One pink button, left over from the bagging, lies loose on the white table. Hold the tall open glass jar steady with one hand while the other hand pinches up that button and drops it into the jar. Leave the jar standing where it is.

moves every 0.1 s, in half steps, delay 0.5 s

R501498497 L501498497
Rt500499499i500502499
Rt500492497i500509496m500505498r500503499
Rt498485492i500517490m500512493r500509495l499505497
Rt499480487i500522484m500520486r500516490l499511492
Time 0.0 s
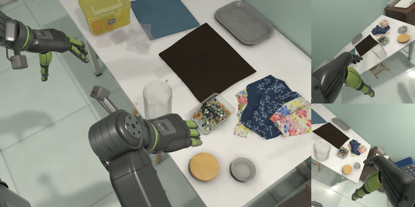C559 R503652318500600500584500554096t515488623i521606624m504606625r487607622l472604602e508630238 L436657376499600500416499447096t515512623i521394624m504394625r487393622l472396602e344635369

Rt500484487m500515488r500517488l498518484
Ri500510490m500510491r500511491l499513487
Rt501496495i500505495m500506495r500507493
Rr500506495l499504495
Rl499504496
Lm500502500
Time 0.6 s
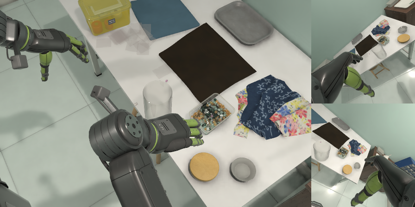C559 R503652318500600500584500554096t514474616i521620617m504618619r487615617l471609599e508630238 L436657376499600500416499446096t515512623i521394624m504394625r487393622l472396602e344635369

Rl499503496 Li498500500m500519499r500511501l500502501
Li496500500m500544485r500542494l502524507
Li495500500m501555462r502564467l506554496
Lm502542456r503551448l507561468
Li498500500m502518469r502524456l504538454
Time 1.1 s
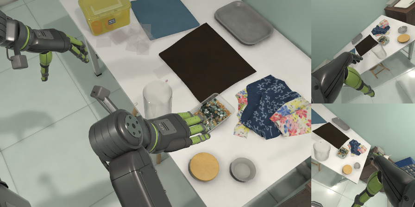C559 R503652318500600500584500554096t515464607i521630607m504630609r487630605l470622587e508630238 L436657376499600500416499446096t515512623i521394624m504394625r487393622l472396602e344635369

Lm501504487r501504479l502512463
Lm500501494l500500484
L499498498t500499500i500501500m500500495r500499495l501500494
R501506502503500501500 L494512502500498500500t500488501i500511501
R503516512507498506500 L486534508499494498500t500486501i500512501
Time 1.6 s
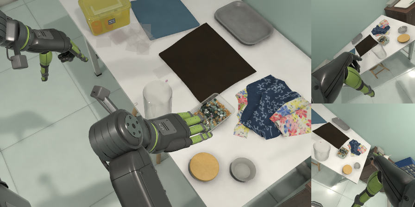C559 R503652318500600500584500554096t515464606i521630607m504630609r487631605l469625583e508630238 L436657376499600500416499446073t515512623i516395624m505452591r489457591l477450598e344635369

R507526521510498509500 L477558514497492497500t500486499i499515495
R509532527512498508500 L473574520497490497500t500489493i500514488
R509532527512498508500 L473576520498490496500t500487485i500514483
R510530524513498510500 L478570515499490498500t500490485i501510488
R511530521513498510500 L482564514497490499500t501489489i501510494e555666538
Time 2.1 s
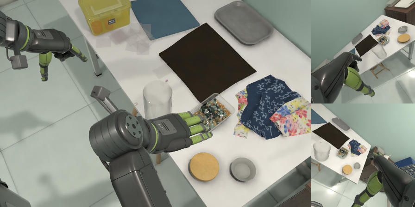C559 R503653319499600501584500554096t515464606i521630607m504630609r487631605l469625583e508631238 L435658377499600500416499446067t515509624i516399625m506456575r490460567l479461560e344636370

R512534525513496510500 L482572520497490499500t501489495i501510499e548656511
R513542531516496513500 L482588529497488499500i501505500e518642482
R512548539519496514500 L496592538497486499500t501497499i501505500
R512550540521496513500 L516588545497484499500
R514548540521498513500 L540574550498486496500t500501500i500502500
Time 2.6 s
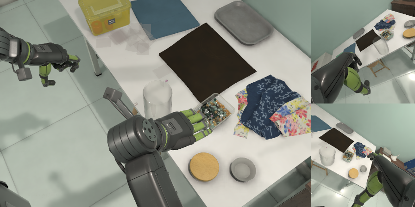C559 R504661326491599511583501555096t515464606i521630607m504630609r487631605l469625583e512638238 L429677382503600498421501439032t516486611i516423609m506456574r490460566l479461559e344668380

R513550538519498516500 L563556552498486496500t500498500
R513550538519496516500 L578538552498486496500t500497500e528472525
R514548540519496514500 L586522551498486494500t500500499i500502499e553482530
R512548540519496514500 L591512549498484494500t500497499i501505498m500500498r500500498l500499499e582504527
R512550540521498513500 L593508548498484494500t500499500i500502499m500501500r500500499l500499500
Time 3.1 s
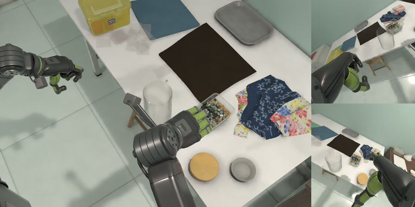C559 R507673337480595525581502559096t515464606i521630607m504630608r487631605l469625583e517650239 L429699390507600494429501430017t517477606i518433608m506456574r490460566l479461559e351702377

R512552539521498513500 L594508546498486494500t500495499i500503499m500500498r500500498l500500499
R510550539519496514500 L594508546498486494500t500499501i499497501m500500501r500500501l500500501
R508548540519496514500 L593506546498486494500
R508550540519498516500 L591506547498486494500
R509552537521498515500 L591510547500484494500
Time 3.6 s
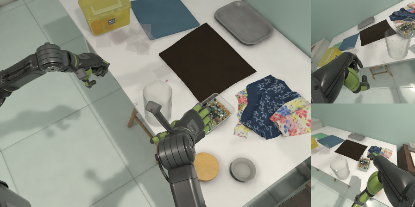C559 R511687349466585539579503562096t515464606i521630607m504630608r487631605l469625583e519665240 L450710404511599492438501421014t517475606i518435607m506456574r490460566l479461559e363700383

R507552538521496513500 L591514547500484494500
R504550537518496512500 L590522545498484494500
R501546534518498512500 L585534545498486494500
R500544530515498511500 L572548539498488494500
R497540525513498510500 L556560531
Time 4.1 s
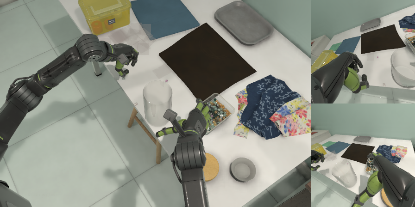C559 R513701361454572552576502565096t515464606i521630607m504630608r487631605l469625583e518680244 L476712417516598490448500414012t517472607i517434608m506457574r490460566l479461559e391704384

R493532520509500507500 L536564520
R491526515 L515558511
R491516510 L502540506
L499518503502498499500
hold
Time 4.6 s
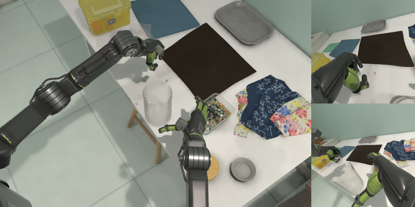C559 R514715371444557561574500568096t515464606i521630607m504630608r487631605l469625583e513693250 L500720428521597489459499409012t517472607i517433608m506457574r490460566l479461560e415700379

hold
hold
hold
R498496496 L497496497
R498494494 L497494497
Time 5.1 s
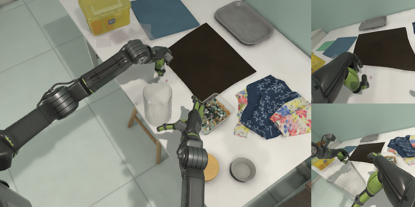C559 R512721375442553563574500568096t515464606i521630607m504630608r487631605l469625583e509698253 L506733432522597490460500408012t517472607i517433608m506457574r490460566l478461560e420702376

hold
L498494496
hold
hold
R485502511t500503504i500493506m500494505r500493506l502495506 L500512496
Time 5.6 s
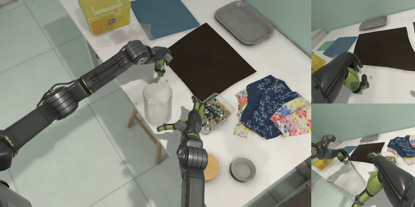C559 R512721375443553563574500568096t515464606i521630607m504630608r487631605l469625583e509698253 L505733431522597490460500408012t517472607i517433608m506457574r490460566l479461560e419702376

R471508525t500512510i500487511m500488510r500487510l503490511 L503526490
R461514536i500487510m500488510r500487510 L504538488
R458514541t500510507i500493505m500495504r500494504l501496505 L504544488
R458512539t500503503r500497502l500497503 L504546488
R462510535499500498500t500497497i500496501m500499499e476492540 L503540490
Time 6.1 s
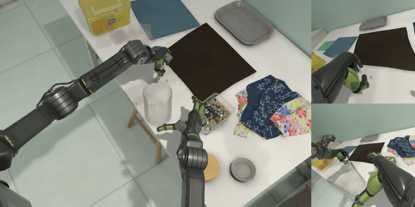C559 R512721375443553563574500567096t515464607i521630607m504630609r487631605l469625583e510698253 L505733431522597491460500408012t517472607i517433608m506457574r490460566l478461560e419702376

R472508527t500494496i500499501m500497502e483482533 L501530493
R480504519t500500499e487482527 L498520496
R489502509t500503502i500501500e492490516 L498508496
Rt500504503
Rt500502500i500498500m500499500
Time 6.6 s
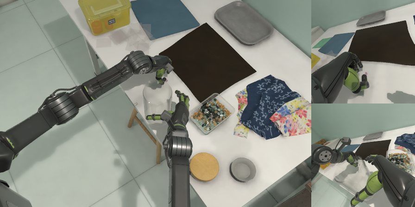C559 R502725386442553562573500568096t515477618i521617618m504619618r487618615l472615594e504699262 L506745429522597490460500408012t517472607i517433608m506457574r490460566l479461560e419707374

Rt500503502i500493504m500494504r500494504l500494504 L499496498
Rt500511506i500489506m500488505r500488506l500489508
Ri500490506m500488505r500488505l500490507
Rt500509504i500493502m500488502r500488503l501491506
Rt500501500i500501500m500497501r500495501l501496503
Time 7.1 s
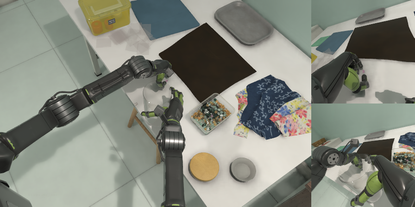C559 R498727390443553562573500568096t515477617i521616618m504616620r487617615l472614595e501695267 L506749429522597490460500408012t517472607i517433608m506457574r490460566l478461560e419709372

Rt501508503i500496501m500503500
Rt501511504i500495502m500504500
Rt501514504i500491503m500501500
hold
Rt501511503
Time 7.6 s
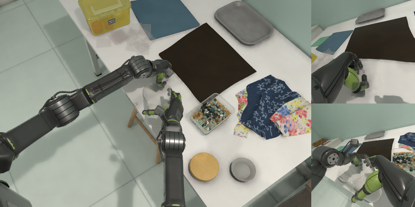C559 R498726390443553562573500568096t514485622i521607623m504601625r488602622l472601604e501695267 L506749429522597490460500408012t517472607i517433608m506457574r490460566l478461560e419709372

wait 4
L500496496
hold
hold
hold
L499498498
L499500498
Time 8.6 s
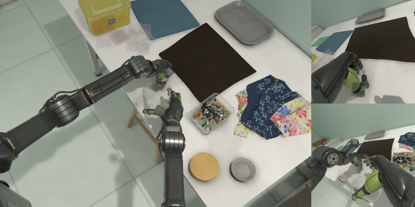C559 R498727390443553562573500568096t515488623i521608623m504604625r488602622l473599605e501696267 L506749429522597490460500408012t517472607i517433608m506457574r490460566l479461560e419709373

L499502498
L498506501
L499508503
L499506503
L499506503
Rt502509503i499491503 L499506503
L499506503
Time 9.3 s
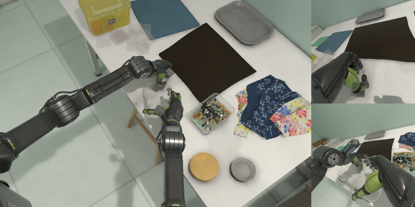C559 R498727390443553562573500568096t515488623i521608623m504604625r488602622l473599605e501696267 L507749429522597490460500408012t517472607i517433608m506457574r490460566l479461560e419709372

L498506501
L499496498
L498496496
hold
hold
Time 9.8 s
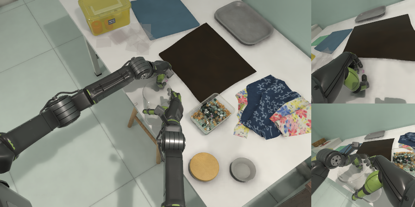C559 R498726390443553562573500568096t515486622i521608623m504604625r488602622l473599605e501695267 L507752430522597490460500408012t517472607i517433608m506457574r490460566l478461560e420709372

hold
hold
Rt500510503i500490503
hold
hold
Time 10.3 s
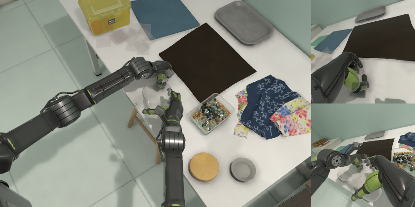C559 R498726390443553562573500568096t515486623i521608623m504604625r488602622l473599605e501696267 L507753430522597490460500408012t517472607i517433608m506457574r490460566l478461560e420709372

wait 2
L498498496t500501500
L498500496
L498502496
Lt500495500i500505500
hold
L499502498
Li501505500
Li501505500
Lt500503500
Li500505500
Lt500504501i500504501
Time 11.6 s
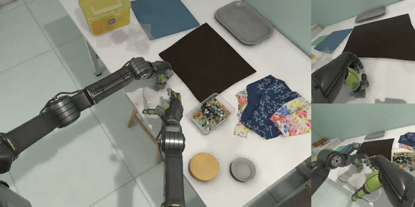C559 R498726390443553562573500568096t515486622i521607623m504604625r488602622l473599605e501696267 L506753430522597490460500408007t517469606i518437608m506457574r490460566l478461560e420709372

Li500504501
Li501504500
Rt501510503i499491503 Lt500498500i500501499
Lt500495499i500503498m500500497r500500497l500500498
Ll501500497
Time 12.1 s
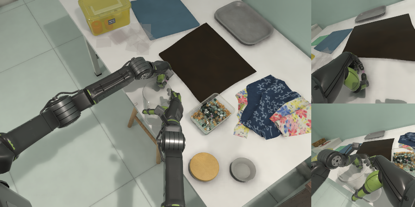C559 R498726390443553562573500568096t515486622i521607623m504604625r488602622l473599605e501696267 L507753431522597491460500408005t518470605i519444607m506457574r490460566l479461560e420709372

Lt500496499m500500497r500500497
Li500502500m500500497r500500497l501499498
Lt500498500i500502500m500500497r500500497l500500498
Lt500498500i500502500m500500497l500500498
L499496498t500499500i500500501m500500499
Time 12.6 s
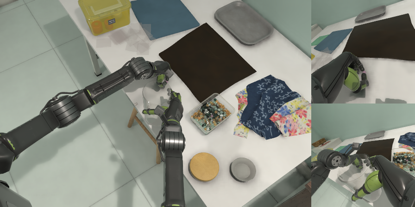C559 R498726390443553562573500568096t515486622i521608623m504604625r488602622l473599605e501696267 L506753430522597490460500408000t518467605i519448607m506457572r490460565l478461559e420709372

Lt500503501i499493501m500500502r500500502l501500501
Lt499507502i498485502r500499504l500500502
Lt500508502i498484501r500500504
L498498496t499508503i498486501m500500502l500500502
Lt499506501i498490500m500500502r500500502
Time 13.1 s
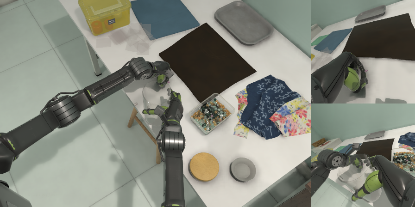C559 R498726390443553562573500568096t515486622i521608623m504604625r488602622l473599605e501696267 L506753430522597490460500408000t518464605i520451606m506456568r490460561l479460555e420709372

Lt499505501i499497500m500500504l500500502
Li500501500
L498496496t500499500
L498490496t500495499i500504499m500500497r500500497l501500499
L499484498l501500497
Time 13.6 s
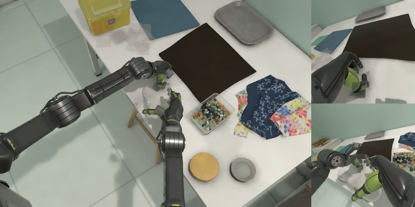C559 R498726390443553562573500568096t515486622i521608623m504604625r488602622l473599605e501696267 L507753430522597490460500408012t518471606i517433608m506457571r490460565l479460557e420709372

L499476498i500502499r500500497
L500478496t500503501i500499501m500500503r500500502l500500502
Lr500500502l500501502
L499494498t500503501l500500502
Lr500500501l500500501
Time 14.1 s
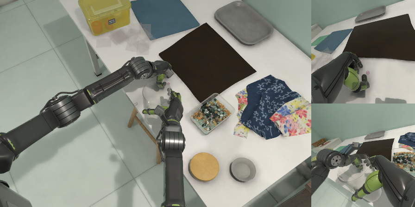C559 R498726390443553562573500568096t515486622i521608623m504604625r488602622l473599605e501696267 L506752430522597490460500408011t517471606i517434607m506457572r490459564l479460558e420709372

hold
L501500493499504503500
L505502487499512507500
L508502484498518512500
L508502482496520512500
L505502485497516510500
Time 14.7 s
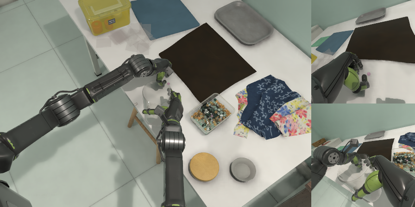C559 R498726390443553562573500568096t515486622i521608623m504604625r488602622l473599605e501696267 L507749430522597490460500408013t517473606i518434608m506457574r490460565l479461559e420708372

Rt500510503i501489503 L503500492
hold
hold
hold
L498498496
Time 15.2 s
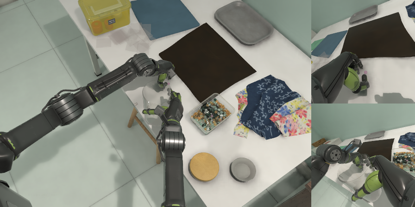C559 R498726390443553562573500568096t515486622i521608623m504604625r488602622l473599605e501696267 L508750428514598486450495413013t517473606i518433608m506457574r490460566l479461559e424705372

L498500494
L498502494501498497500
L497504499
L498506501500500500500
L498508501
L498508501
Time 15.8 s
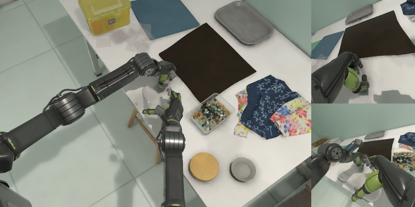C559 R498727390443553562574500568096t515486622i522605624m504604625r488602622l473599605e501695267 L508751427511598486448494415013t517473606i518433608m506457574r490460566l479461559e425704371

Ri499492503 L498496496
L498494494
Li499499501
hold
hold
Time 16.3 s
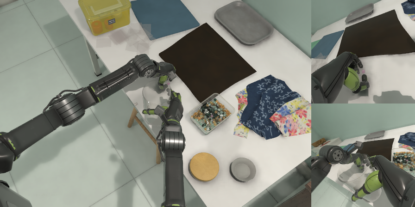C559 R498727390443553562573500568096t515486622i522605624m504604625r488602622l473599605e501695267 L508753427512598486448494415012t517473606i518435607m506457574r490460566l479461559e425705371

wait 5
L498498494i500499500
hold
Rt502511503 L498500496
Lt500495500i500505500
hold
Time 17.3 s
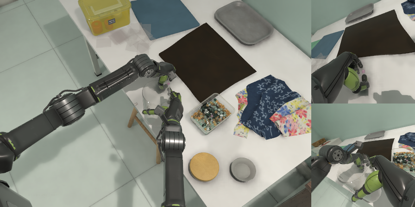C559 R498726390443553562573500568096t514485622i521609623m504604625r488602622l473599605e501695267 L508752427512598486448494415013t517473606i517434608m507457574r490460566l479461559e425705371

hold
Li500505500
Lt500499500
Lt500503500i500504500
Lt500504500i500504501
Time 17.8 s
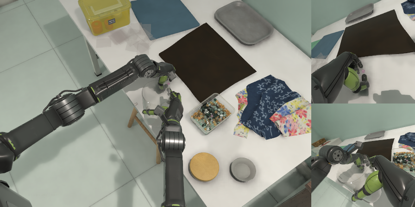C559 R498726390443553562573500568096t515486622i521607624m504604625r488602622l473599605e501695267 L508753427512598486448494415010t517470606i518435607m507457574r490460566l479461559e425705371

Li500504501
Li500504501
Li500505500
Lt500499500i500501500
Lt501496499i501502499m500500498r500500499l500500499
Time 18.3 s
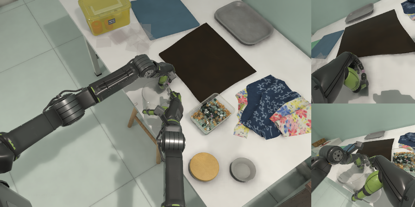C559 R498726390443553562573500568096t515486622i521607624m504604625r488602622l473599605e501696267 L508753427512598486448494415005t517469606i518441607m507457574r490460566l479461559e425705371

Lt501494498i501502498m500500497r500500497l501500497
Li500503499m500500497
L498498496t500497499m500500497r500500497
Lm500500497r500500497l500500498
Li501504498m500500497l500500498
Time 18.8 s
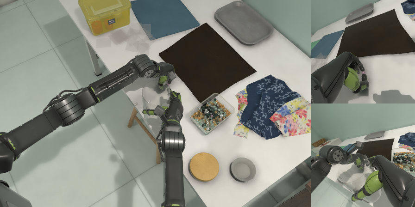C559 R498726390443553562573500568096t515486622i521607624m504604625r488602622l473599605e501696267 L508753427512598486448494415004t517470606i519447608m507457574r490460566l479461559e425705371

L499502498m500500497r500500497l500500498
Lt499498498m500500497l500499498
Lm500500497r499499498
Lm500499498
hold
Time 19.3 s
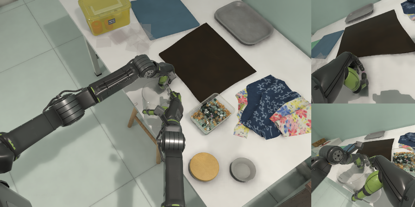C559 R498726390443553562573500568096t515486622i521607624m504604625r488602622l473599605e501696267 L508753427512598486448494415001t518467607i519446608m507456569r490460561l479461556e425705371

Lm500499499r500499499l500499499
L498500496
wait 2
L499498498t499499499r500499500
Lt499500499i500503499m500501501l501500501
L498492496m500501502r500500501l501501501
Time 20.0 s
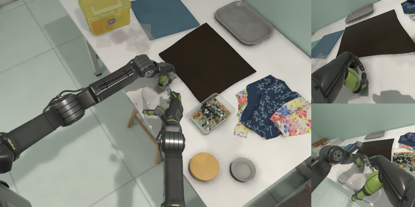C559 R498726390443553562573500568096t515486622i521606624m504604625r488602622l473599605e501696267 L508753427512598486448494415001t518467607i519446608m507455565r490459558l478459553e425705371

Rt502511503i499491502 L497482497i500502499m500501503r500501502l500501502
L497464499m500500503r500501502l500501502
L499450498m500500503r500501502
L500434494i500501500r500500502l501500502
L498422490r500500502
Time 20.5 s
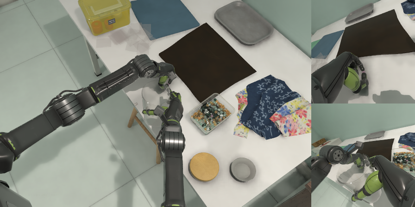C559 R498726390443553562573500568096t515486622i521606624m504604625r488602622l473599605e501696267 L508753427512598486448494415001t518467607i519446608m507455565r490458558l478459552e425705371

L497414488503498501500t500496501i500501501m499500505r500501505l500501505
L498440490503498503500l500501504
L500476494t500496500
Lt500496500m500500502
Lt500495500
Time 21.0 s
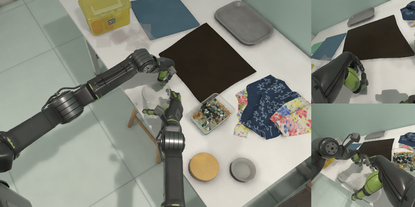C559 R498727390443553562573500568096t516488623i521603624m504604625r488602622l473599605e501696267 L508743426512598486448494415000t517467606i519448607m507456569r490459561l479460555e424703373

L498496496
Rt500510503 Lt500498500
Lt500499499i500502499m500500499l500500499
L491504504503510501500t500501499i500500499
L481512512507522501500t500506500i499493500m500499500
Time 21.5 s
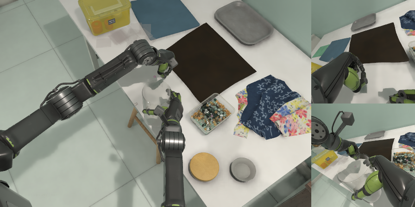C559 R498727390443553562573500568096t516488623i521603624m504604625r488602622l473599605e501696267 L508732425511599488449495414000t517463606i519448608m506457574r490460566l479461560e424700374

L474518515508530503500t500511500i498487500l500500501
L470520517509534505500t500511501i498487500m500500501
L472520516510534504500
L472522516510534503500t500503500
L474524515510534503500t500501499
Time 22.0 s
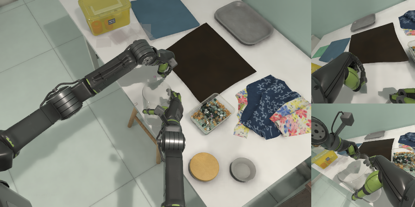C559 R498727390443553562573500568096t515488623i521604624m504604625r488602622l473599605e501696267 L507732425510599488446495416000t517461607i519448608m506457573r490460566l479461559e423700375

L476526514508534503500
L479530511508530503500
L482534509508524503500
L487534505505516502500
L494528500
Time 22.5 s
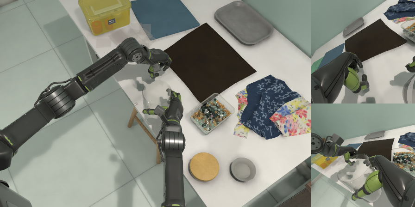C559 R498726390443553562573500568096t515488623i521605624m504604625r488602622l473599605e501696267 L500738431504600494423499436012t517472607i517434608m506457574r490460566l478461560e416703377

L497518499
hold
hold
Rt500509502
L497498499
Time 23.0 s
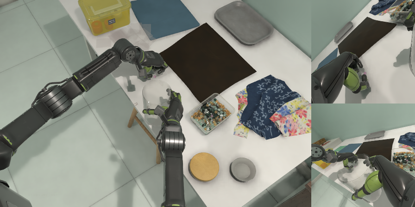C559 R498726390443553562573500568096t515488623i521605624m504604625r488602622l473599605e501696267 L494747434500600500410500457012t517473606i517434608m506457574r490460566l478461560e414704378

L496500500
L496502502
L499504503
L502506504
L502506504
L501504502
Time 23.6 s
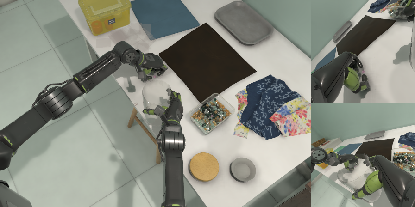C559 R498727390443553562573500568096t515489623i521605624m504604625r488602622l473599605e501696267 L494750435500600500410500457012t517473606i517434608m506457574r490460566l478461560e414705377

L501504502500500500500
L498496496
hold
Li500499500
hold
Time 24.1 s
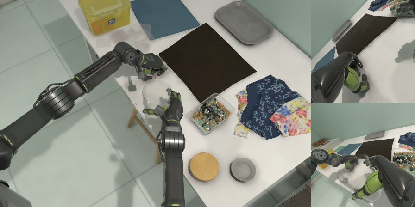C559 R498726390443553562574500568096t515489623i520605624m504604625r488602622l473599605e501696267 L494753437500600500410500457012t517473606i517434608m506457574r490460566l478461560e416704377

hold
hold
hold
Rt499508502i501492503
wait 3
L498498496
L498500496
Rt501509503i499491503 L498502496
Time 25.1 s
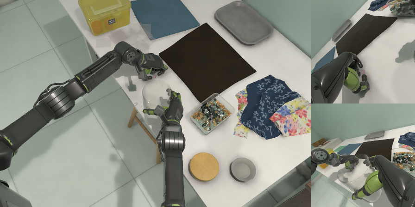C559 R498726390443553562574500568096t514489623i521606624m504604625r488602622l473599605e501695267 L494753437500600500410500457013t517473606i517433607m506457574r490460566l478461560e416703377

Lt500495500i500504500
Li500504501
Li500504501
Li500504501
Lt500499500i500504500
Lt500503500i500504500
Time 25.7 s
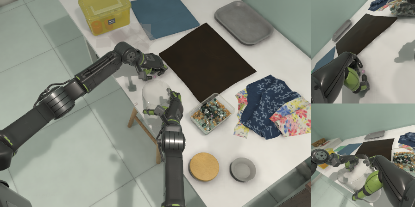C559 R498726390443553562573500568096t514486622i522606624m504604625r488602622l473599605e501695267 L494753437500600500410500457013t517473606i518434607m506457574r490460566l478461560e416703377

Lt500504500i500504501
Li500504501
Li500504501
Rt502512504i499490503 Li500504500
Li500504500
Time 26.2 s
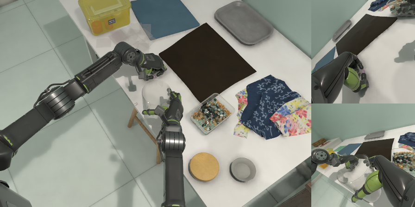C559 R498726390443553562573500568096t514484622i521607624m504604625r488602622l473599605e501695267 L494753437500600500410500457004t517467606i518440607m506457574r490460566l478461560e416703377

Li500504500
hold
Li499499501
Lt500497499i500501500m500500499r500500499l501500499
Lt501495499i501502499m500500497r500500497l501500497
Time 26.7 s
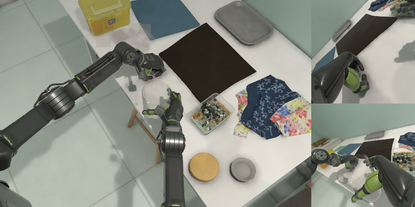C559 R498726390443553562573500568096t514484622i521607624m504604625r488602622l473599605e501696267 L494753437500600500410500457005t517471606i519446607m506457574r490460566l478461560e416703377

hold
Li500503499m500500497r500500497l501500497
Lt500497498i500505498m500500497r500500497l500500497
Lt500497498m500500497
Lm500500497r500500497l500500498
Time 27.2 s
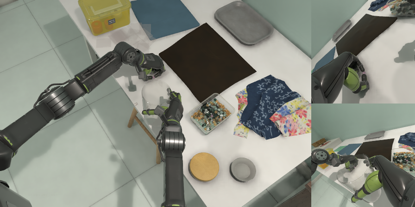C559 R498726390443553562573500568096t515484621i521607624m504604625r488602622l473599605e501696267 L494753437500600500410500457003t517471606i519449607m506457574r490460566l479461560e416703377

L498498496i501505498m500500497r500499498l500499498
L498502496t500498498i501504498m500499498
L498498496i501504498r499498500l500499500
L498490496t500499499m500500501l500500501
L498474496m500500502r500500502l500500502
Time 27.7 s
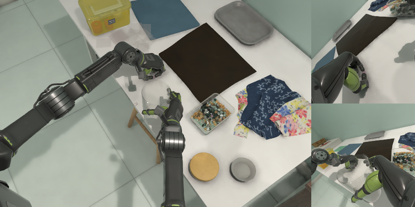C559 R498726390443553562573500568096t515484622i521607624m504604625r488602622l473599605e501696267 L494753437500600500410500457001t518468607i519447608m506457569r490460561l479461555e416703377

L498456496m500500502
L499440492m500500502r500500502
L500426485m500500502l501500501
L502414478i500503499r500500501
L502404469
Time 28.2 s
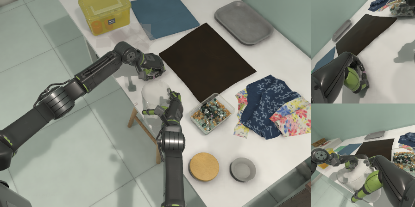C559 R498726390443553562573500568096t515484621i521607624m504604625r488602622l473599605e501696267 L494752436500600500410500457001t518468607i519447608m507456567r490459559l478460554e416703377

L501396461m500500501r500500501l500501501
L502396452
L504408436i501503498
L505426418498502501500t500500499
L506448404
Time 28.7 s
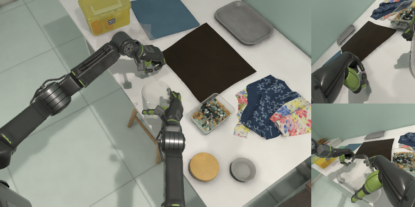C559 R498726390443553562573500568096t515484622i521607624m504604625r488602622l473599605e501696267 L494736434500600500410500457001t518468607i519447608m507456570r490459562l479460556e413701380

L506468400
L507486402
L505498413
L505504429e504512494
L505502444
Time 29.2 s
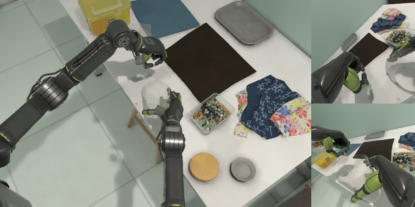C559 R498726390443553562573500568096t515484622i521607624m504604625r488602622l473599605e501696267 L495711419500600500410500457001t518468607i519448609m507456570r490459563l479461557e412697381

L502502462
hold
L500498494
hold
hold
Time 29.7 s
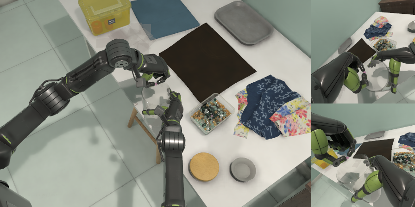C559 R498726390443553562573500568096t515484622i521607624m504604625r488602622l473599605e501696267 L497708394500600500410500457002t518469606i519448608m507456571r490459563l479461557e412702379

Li500501499
Li500501500
Lt500502500i500498500
Lt500505500i500496500
Lt499508501i499486500m500500501r500500501l500500501
Lt499504500m500500502r500500502l500500502
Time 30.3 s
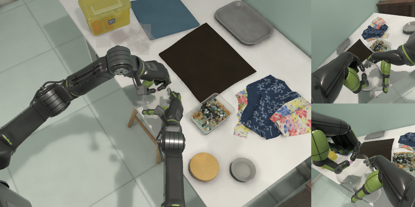C559 R498726390443553562573500568096t515484622i521607624m504604625r488602622l473599605e501696267 L497708391500600500410500457002t518469606i519448608m507456571r490459563l479461557e413703379

Lt500498500i499492499m500500503
Li499498499r500500502
Lr500501501l501500501
Lt500499500r500501501
hold
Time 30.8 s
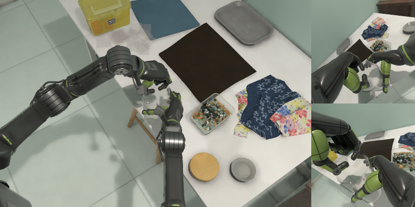C559 R498726390443553562573500568096t515484622i521607624m504604625r488602622l473599605e501696267 L497708391500600500410500457009t518473606i519443608m507456571r490459563l478461557e413703379

hold
Rt501506502i499496501 L495486498m500500501
Rt500499500i500501500l500501500 L490474496
Rt500498499i500502499m500502500r500502500l500502499 L484466493
Rt500496498i500508497m500505499r500505500l500503498 L479462491
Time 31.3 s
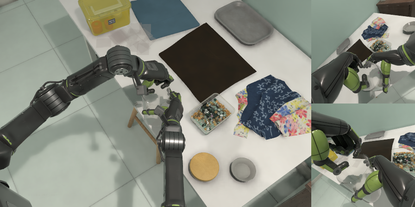C559 R498726390443553562573500568096t515484622i521607624m504604625r488602622l473599605e501696267 L497708391500600500410500457011t518472606i518435608m507456574r490460565l479461559e413703379

R501494491t500493495i500511494m500513494r500513495l500512492 L471460488
R507492486t500486490i500518486m500515490r500521488l499520485e510492492 L462460486
R516490481t499489492i500514489r500517489e514492486 L449466482
R520488475t500494495i500507493m500509493l498511490e518494480 L441472479e460488519
R526484468t500499499 L440478479e445478525
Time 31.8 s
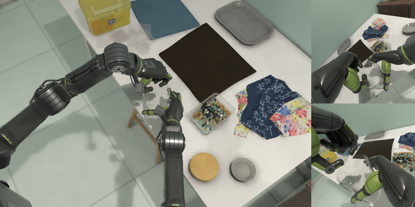C559 R498726390443553562574500568096t515482621i521607624m504604625r487602622l473600605e501696267 L495704391500600500410500457011t518471607i518435608m507456574r490460566l479461559e413701380

R530482462 L442484481e439468525
R534480456m500501500 L447488483e439470521
R539478454 L455488484e448474515
R539478454 L462490487e463482509
R536480457 L472492490
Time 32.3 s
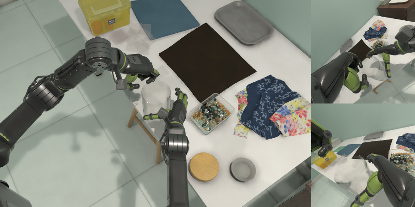C559 R501725387443553562574500568096t515468612i521624612m504621615r487624610l471619591e504694264 L484695387500600500410500457011t518471607i518435608m507456574r490460566l479461559e406698383

R530484464 L484494492
R524484469 L494496496
R514490481
R505494491 L499498498
hold
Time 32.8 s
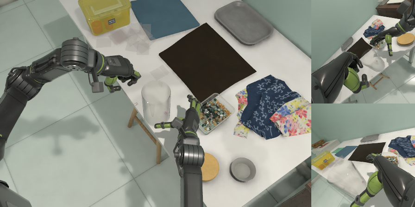C559 R511720376443553562574500568096t515469612i521624612m504624614r487625610l471619590e511692253 L471692383500600500410500457011t518471607i518435608m507456574r490460566l479461559e391692388

hold
hold
hold
hold
hold
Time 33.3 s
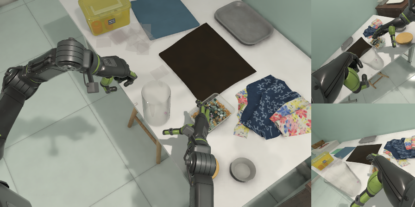C559 R517718370443554562574500568096t515469612i521624612m504624614r487625610l471619590e514692248 L469692383500600499410500457011t518471607i518435608m507456574r490460566l479461559e390691388

hold
hold
hold
hold
hold
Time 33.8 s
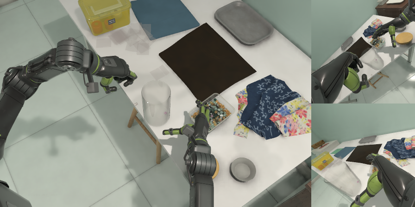C559 R517718369443553562574500568096t515469612i521624612m504624614r487625610l471619590e514692248 L468692383500600499410500457011t518471607i518435608m507456574r490460566l479461559e390691388

hold
hold
hold
hold
hold
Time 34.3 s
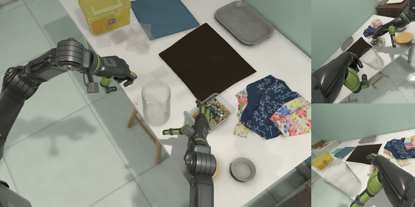C559 R517718369443553562574500568096t515469612i521624612m504624614r487625610l471619590e514692248 L468692383500600499410500457011t518471607i518435608m507456574r490460566l479461559e390691388

done
